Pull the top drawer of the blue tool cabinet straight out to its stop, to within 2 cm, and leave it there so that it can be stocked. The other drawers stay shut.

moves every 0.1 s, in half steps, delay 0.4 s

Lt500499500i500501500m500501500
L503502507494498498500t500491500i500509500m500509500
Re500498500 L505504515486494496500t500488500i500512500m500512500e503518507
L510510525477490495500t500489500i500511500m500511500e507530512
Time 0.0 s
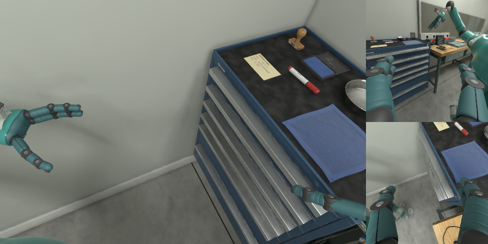C554 R574596288484573566599508515126t500425646i512574647m488574647e579609199 L439616320598507484484502401126t500575645i512426647m488426647e314620297

L517514533469488492500t500492500i500511500m500511500e513538520
L527516536466486490500t500494500i500511500m500511500e516544527
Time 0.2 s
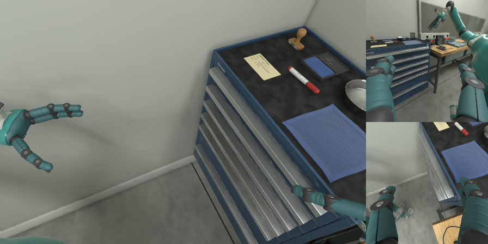C554 R574596288484573566599508515126t500425646i512574647m488574647e579609199 L439616320598507484484502401126t500574646i512427647m488427647e314620297

L534520536466486490500t500494500i500511500m500511500e522548533
L539520535466488490500t500494500i500511500m500511500
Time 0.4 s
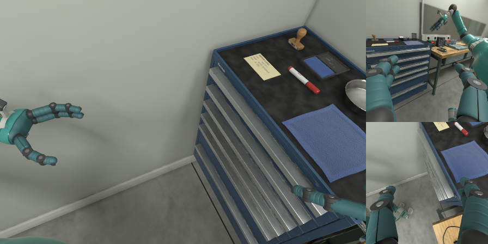C554 R574596288484573566599508515126t500425646i512574647m488574647e579609199 L440617323599504487488493401108t500564646i512438647m488438647e315623299

L543522533465488492500t500493500i500511500m500511500
L549526534463486491500t500492500i500511500m500511500
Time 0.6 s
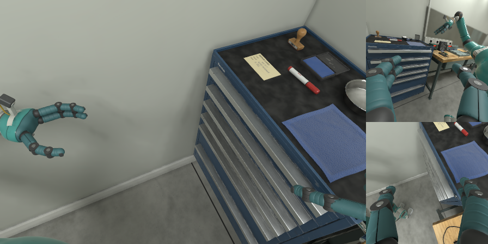C554 R574596288484573566599508515126t500425646i512574647m488574647e579609199 L443618327600499492492481402098t500559646i512445647m488445647e317628301

L555528536463486491500t500492500i500511500m500511500
L563530536465488492500t500491500i500512500m500512500
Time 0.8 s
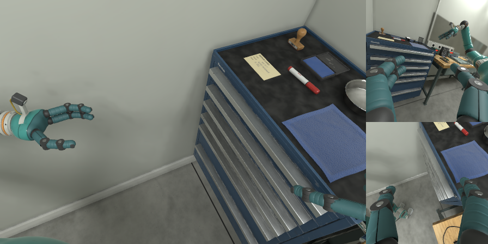C554 R574596288484573566599508515126t500425646i512574647m488574647e579609199 L447620331600494497495469405087t500556646i512451647m488451647e319633306

L568534535465488492500t500491500i500512500m500512500
L575536535463488491500t500491500i500505500m500505500
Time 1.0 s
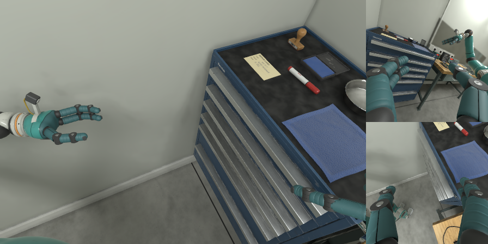C554 R574596288484573566599508515126t500425646i512574647m488574647e579609199 L451622334600492501498459409079t500552646i512456647m488456647e321634308

L581538533463490491500t500489500i500505500m500505500
L587538535465490492500t500488500
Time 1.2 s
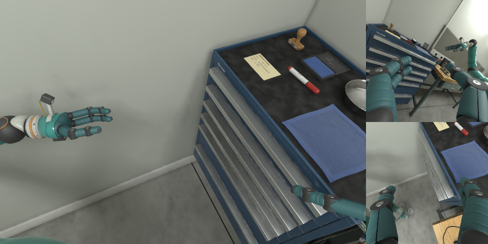C554 R574596288484573566599508515126t500425646i512574647m488574647e579609199 L457625338599488508500448415068t500547646i512463647m488463647e326639313

L591538535465490492500t500496499i500506499m500506499
L593538536464490493500t500487496i500512497m500512497
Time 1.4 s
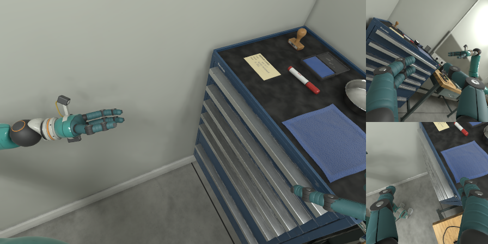C554 R574596288484573566599508515126t500425646i512574647m488574647e579609199 L467629343598485515502434425053t500540646i512470647m488470647e336647322

L596540536466492494500t500497500i500499500m500499500e605560518
L595538538468494494500i500496501m500496501
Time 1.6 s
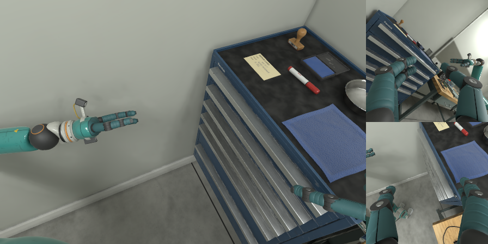C554 R574596288484573566599508515126t500425646i512574647m488574647e579609199 L473632346597484519501427432047t500535646i512471647m488471647e341651325

L595536538468494494500
L594532539468494494500t500501500
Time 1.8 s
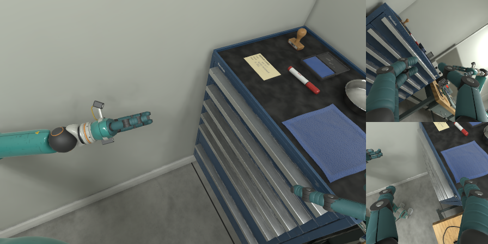C554 R574596288484573566599508515126t500425646i512574647m488574647e579609199 L486637351595484526501416445035t500529645i512477646m488477646e357661330

L594534542468494494500
L594532546470494495500
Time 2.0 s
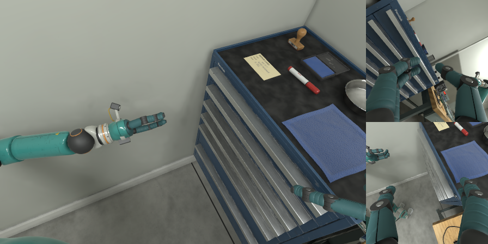C554 R574597288484573566599508515126t500425646i512574647m488574647e579609199 L496641355594485530500410455035t500527645i512475646m488475646e369667331

L593528548471496498500
L584522550472498499500
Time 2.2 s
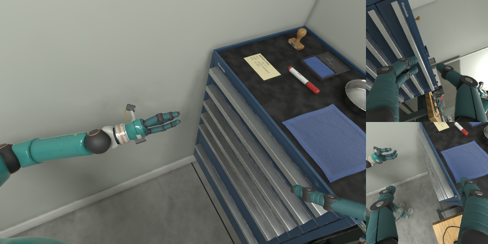C554 R574596288484573566599508515126t500425646i512574647m488574647e579609199 L504644358594486532499407463037t500528646i512474647m488474647e374669331

L571516548477498499500
L552512541481498500500
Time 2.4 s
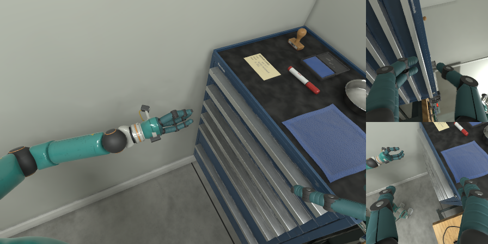C554 R574596288484573566599508515126t500425646i512574647m488574647e579609199 L514648363593488536497403474038t500528645i512473647m488473647e386672331

L537506531486498500500
L522504521491500499500
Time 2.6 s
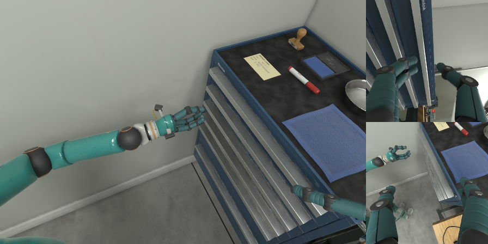C554 R574596288484573566599508515126t500425646i512574647m488574647e579609199 L526651369592492538496401487038t500528645i512473647m488473647e401671331

L510500511496500500500
hold
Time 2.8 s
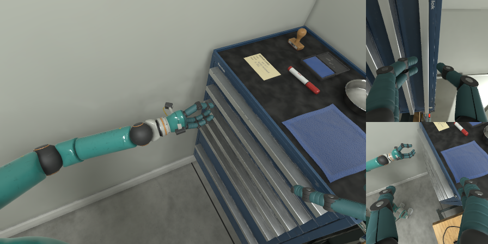C554 R574596288484573566599508515126t500425646i512574647m488574647e579609199 L533652374592494539496400494038t500528645i512473647m488473647e408668332

L499500502
hold
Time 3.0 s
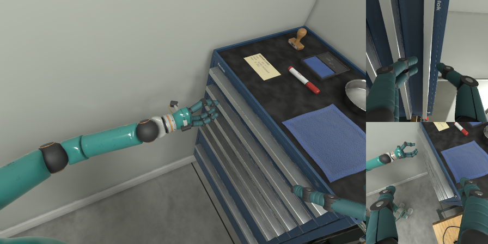C554 R574596288484573566599508515126t500425646i512574647m488574647e579609199 L535653376592495539496400497038t500528645i512473647m488473647e410667332

hold
L502500501
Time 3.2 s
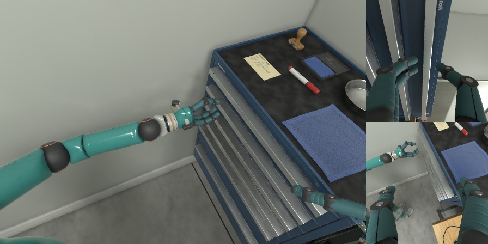C554 R574596288484573566599508515126t500425646i512574647m488574647e579609199 L536653377592496539496400499038t500528645i512473647m488473647e411665333

L515498507
L530494512
L544492517
L549492520t500496500i500505500m500505500
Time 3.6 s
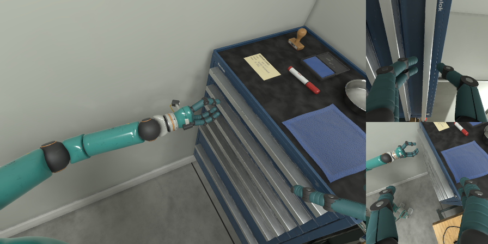C554 R574596288484573566599508515126t500425646i512574647m488574647e579609199 L536653377592496539496400499038t500528645i512473647m488473647e411666333

L549494520t500495500m500506500
L543498518i500506500m500506500
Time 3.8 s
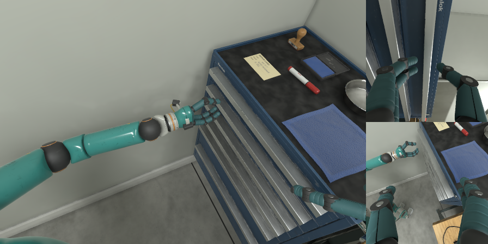C554 R573596288484573566599508515126t500425646i512574647m488574647e579609199 L537653377592496539496400499038t500528645i512473647m488473647e412665333

L533500515t500495500i500506500m500506500
L524500511t500495500i500506500m500506500
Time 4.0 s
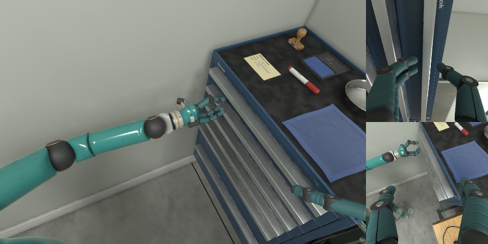C554 R574596288484573566599508515126t500425646i512574647m488574647e579609199 L543652380592496539496400498038t500528645i512473647m488473647e420661333

L516498505t500495500i500506499m500500499
L508498503t500495500i500506500m500498500
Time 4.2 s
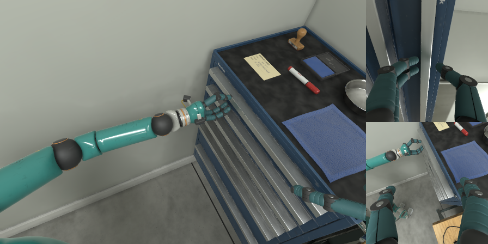C554 R574596288484573566599508515126t500425646i512574647m488574647e579609199 L548651382592496539496400498030t500524645i512477647m488477647e426658332

Lt500495500i500505500
L500498500t500495500i500505500m500499500
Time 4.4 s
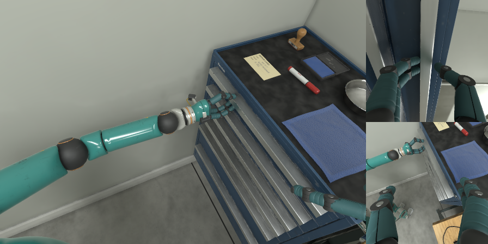C554 R574596288484573566599508515126t500425646i512574647m488574647e579609199 L551651383592496539496400499024t500522645i512480647m488480647e430656331

L500498500t500501500i500505500
L500498500i500503500
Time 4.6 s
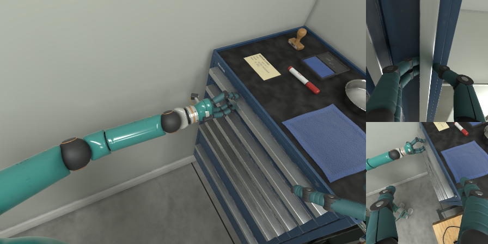C554 R574596288484573566599508515126t500425646i512574647m488574647e579609199 L553651384592496539496400499020t500519645i512483647m488482647e431655330

L500498500t500489495i500508496m500509497
L500496500t500477490i500516492m500517494
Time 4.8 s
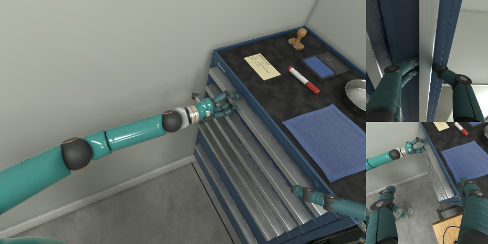C554 R574596288484573566599508515126t500425646i512574647m488574647e579609199 L553651384592496539496400499017t500517645i512486647m488480647e431655330

L500496500t500471484i500522488m500522491
Lt500475486i500522489m500517493
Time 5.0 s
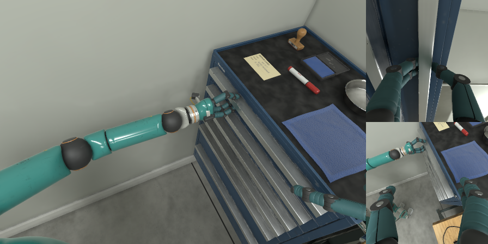C554 R574596288484573566599508515126t500425646i512574647m488574647e579609199 L553651384592496539496400499015t500516646i512488647m488480647e431655330

L494502498t500476486i500523489m500516493
L491502496
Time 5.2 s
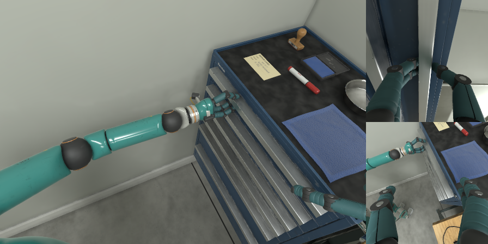C554 R574596288484573566599508515126t500425646i512574647m488574647e579609199 L553651384592496539496400499013t500515645i512489647m488482646e431655331

L485502493t500477487i500521490
L478502490
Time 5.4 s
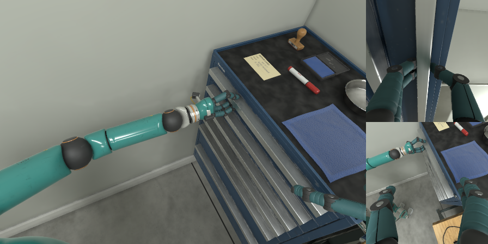C554 R574596288484573566599508515126t500425646i512574647m488574647e579609199 L553650384592495539496400498004t500510643i512491645m488488644e431654331

L465502484
L452502478
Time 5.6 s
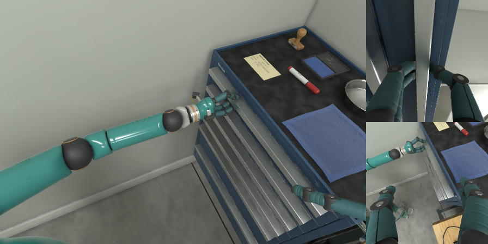C554 R574597288484573566599508515126t500425646i512574647m488574647e579609199 L553650384592495539495400498002t500509643i512492645m488489644e432655330

L436502470e425534516
L425502465e413536513
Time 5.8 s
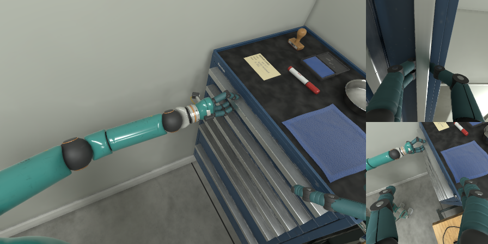C554 R574597288484573566599508515126t500425646i512574647m488574647e579609199 L553650384592494539495400498002t500509643i512492645m488489644e430656331

L412502460e403536511
L402502456
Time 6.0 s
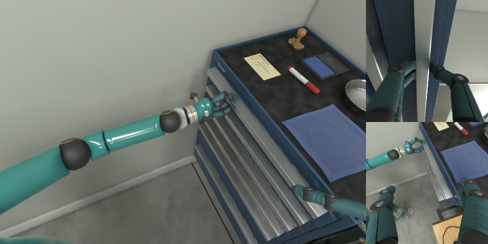C554 R574597288484573566599508515126t500425646i512574647m488574647e579609199 L549650382592494539495400498002t500509643i512492645m488489644e425659332

L397502453
L397502453
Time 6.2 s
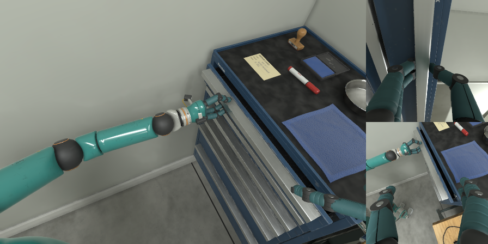C554 R574596288484573566599508515126t500425646i512574647m488574647e579609199 L542650379592494539495400498001t500509643i512492645m488489644e416664332

L399502454
L399502454
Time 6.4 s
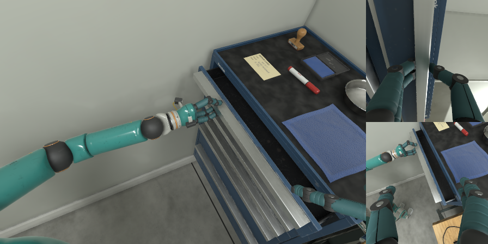C554 R574596288484573566599508515126t500425646i512574647m488574647e579609199 L536650376592494539495400498001t500509643i512492645m488489644e411666333

L399502454
L399502454e400506474
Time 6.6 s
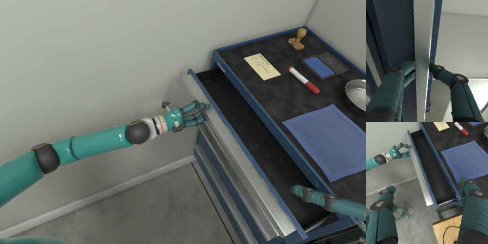C554 R574596288484573566599508515126t500425646i512574647m488574647e579609199 L522650369592495539495400498001t500509643i512492645m488489644e395671332

L401502455e400502466
L402502456e401496465
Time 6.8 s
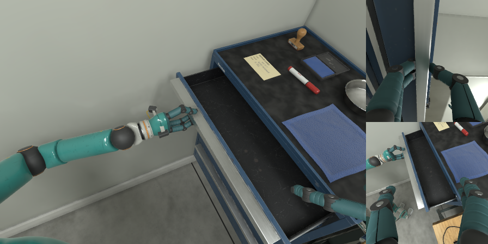C554 R574596288484573566599508515126t500425646i512574647m488574647e579609199 L512650364592495539495400498001t500509643i512492645m488489644e384673330

L409502460e407488464
L419502464
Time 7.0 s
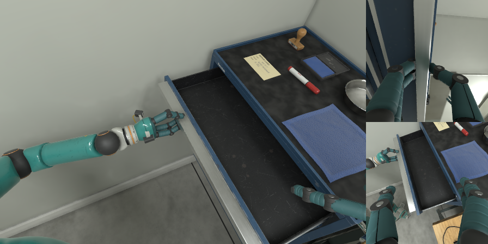C554 R574596288484573566599508515126t500425646i512574647m488574647e579609199 L504650360592495539495400498001t500509643i512492645m488489644e379673329

L433502471
L448502478
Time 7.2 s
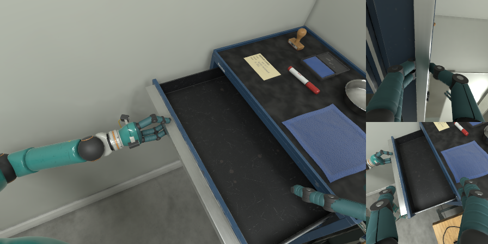C554 R574596288484573566599508515126t500425646i512574647m488574647e579609199 L493650355592495539495400498001t500509643i512492645m488489644e368674325

L460502484t500479488m500515493
L470502488
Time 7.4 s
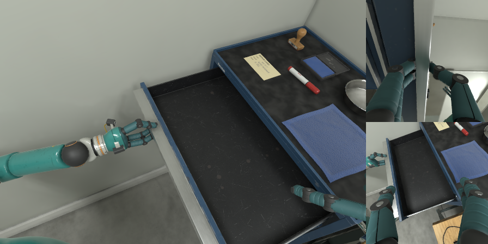C554 R574596288484573566599508515126t500425646i512574647m488574647e579609199 L481650350592495539495400498001t500509643i512492645m488489644e354674318

L475502491
L481502492
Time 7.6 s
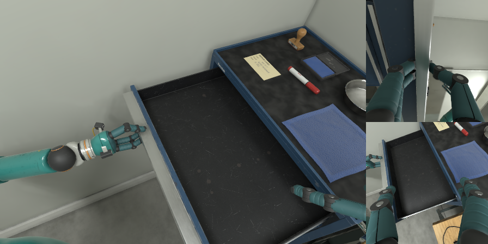C554 R574596288484573566599508515126t500425646i512574647m488574647e579609199 L476650347592495539495400498001t500509643i512492645m488489644e351673316

L484502495
L484502495t500477486i500520490
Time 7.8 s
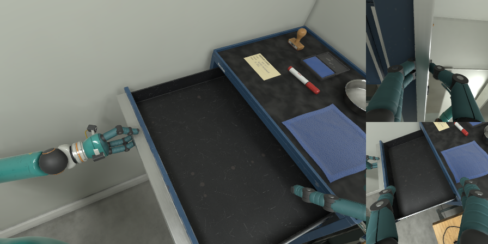C554 R574596288484573566599508515126t500425646i512574647m488574647e579609199 L472650345592495539495400498001t500509643i512492645m488489644e346672313

L483502494
hold
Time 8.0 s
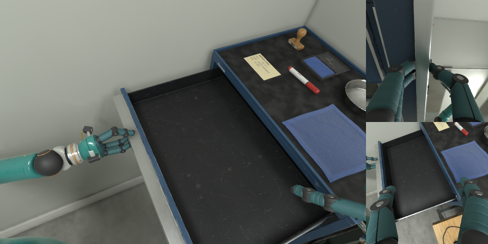C554 R574596288484573566599508515126t500425646i512574647m488574647e579609199 L469650344592495539495400498001t500509643i512492645m488489644e344671311

hold
L484504495t500488494i500511496m500508497
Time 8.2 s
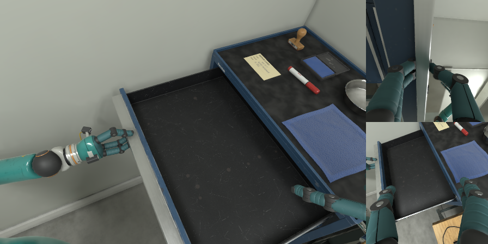C554 R574597288484573566599508515126t500425646i512574647m488574647e579609199 L469650344592494539495400498001t500509643i512492645m488489644e343671311

L484506495t500501500i500501500m500501500
L484508495t500501500i500499500m500499500
L484508495t500502499i500498499m500498499
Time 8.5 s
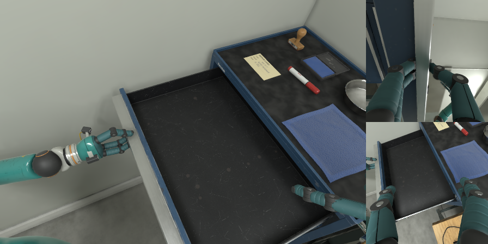C554 R574597288484573566599508515126t500425646i512574647m488574647e579609199 L469650344592494539494400498002t500509643i512492645m488489644e343671310

L488506497t500500499i500498499m500498499
L494506498t500505499i500492498m500494499
L496504500t500516500i500481499m500483500
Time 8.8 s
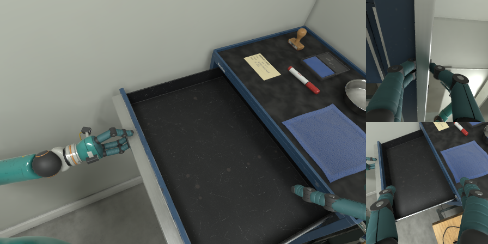C554 R574597288484573566599508515126t500425646i512574647m488574647e579609199 L469650344592494539494400498004t500511643i512490646m488488645e343671310

L496504500t500528500i500472499m500471500
L493502500i500478500m500478501
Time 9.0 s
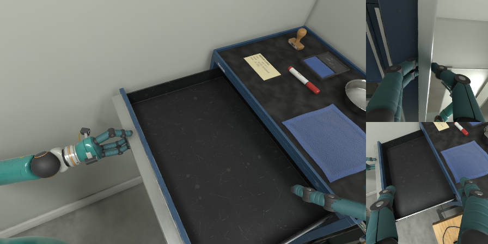C554 R574596288484573566599508515126t500425646i512574647m488574647e579609199 L467651343592495539495400498014t500516644i512486647m488484646e341671309

L491502499t500511500i500489500m500490500
L481500500m500500501
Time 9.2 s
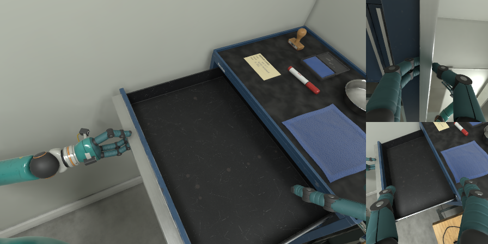C554 R574596288484573566599508515126t500425646i512574647m488574647e579609199 L467652343592496539496400499021t500519644i512482646m488480645e341671309

L470498502t500499501i500500501
L453500506
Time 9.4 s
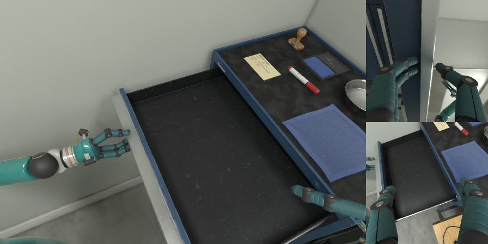C554 R573596288484573566599508515126t500425646i512574647m488574647e579609199 L466652343592496539496400499056t500537645i512465646m488463646e340670308

L441500510
L436500514
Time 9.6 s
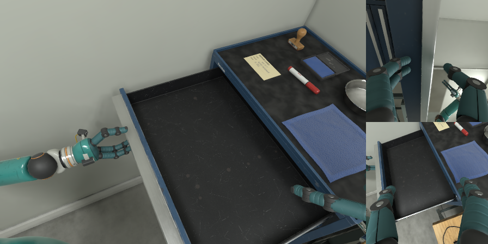C554 R574596288484573566599508515126t500425646i512574647m488574647e579609199 L465652343592496539496400499068t500543645i512459646m488457646e339670308

L440500516
L452500514
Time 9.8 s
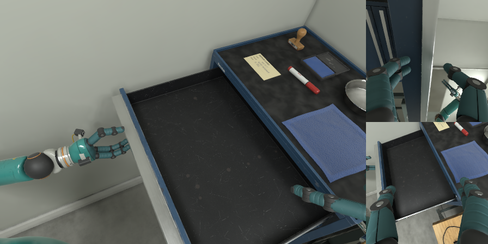C554 R574596288484573566599508515126t500425646i512574647m488574647e579609199 L461652343592496539496400499067t500543645i512458646m488459647e334666304

L467500510
L482500505
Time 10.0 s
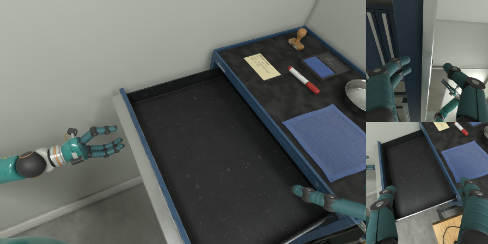C554 R574596288484573566599508515126t500425646i512574647m488574647e579609199 L454652344592496539496400499066t500542646i512459647m488459647e328662300

hold
hold
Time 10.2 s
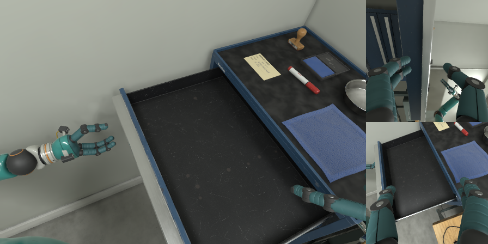C554 R574596288484573566599508515126t500425646i512574647m488574647e579609199 L450652345592496539496400499066t500542646i512459647m488459647e325660298

hold
hold
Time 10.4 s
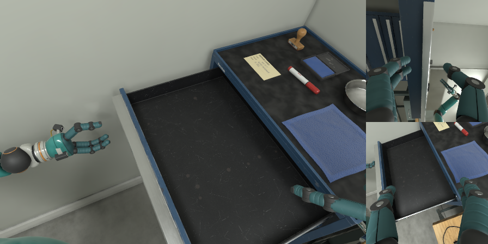C554 R574596288484573566599508515126t500425646i512574647m488574647e579609199 L446652346592496539496400499066t500542646i512459647m488459647e323658296

hold
L500500500
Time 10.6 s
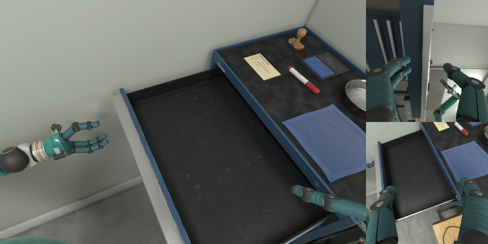C554 R574596288484573566599508515126t500425646i512574647m488574647e579609199 L445652346592496539496400499066t500542646i512459647m488459647e322657295

hold
hold
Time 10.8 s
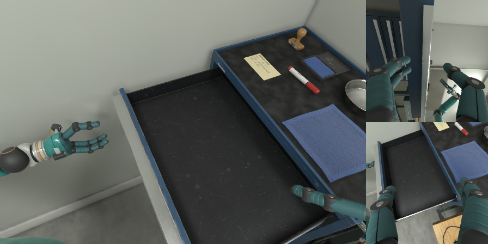C554 R574596288484573566599508515126t500425646i512574647m488574647e579609199 L445652346592496539496400499066t500542646i512459647m488459647e322657295

hold
hold
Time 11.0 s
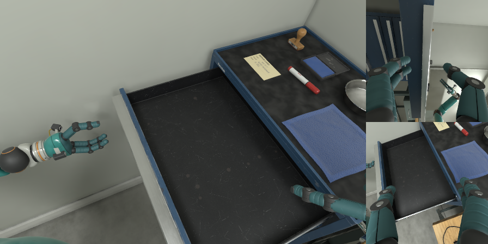C554 R574596288484573566599508515126t500425646i512574647m488574647e579609199 L445652346592496539496400499066t500542646i512459647m488459647e322657295

hold
hold
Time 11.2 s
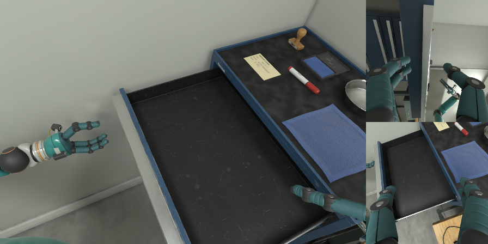C554 R574596288484573566599508515126t500425646i512574647m488574647e579609199 L445652346592496539496400499066t500542646i512459647m488459647e322657295

done
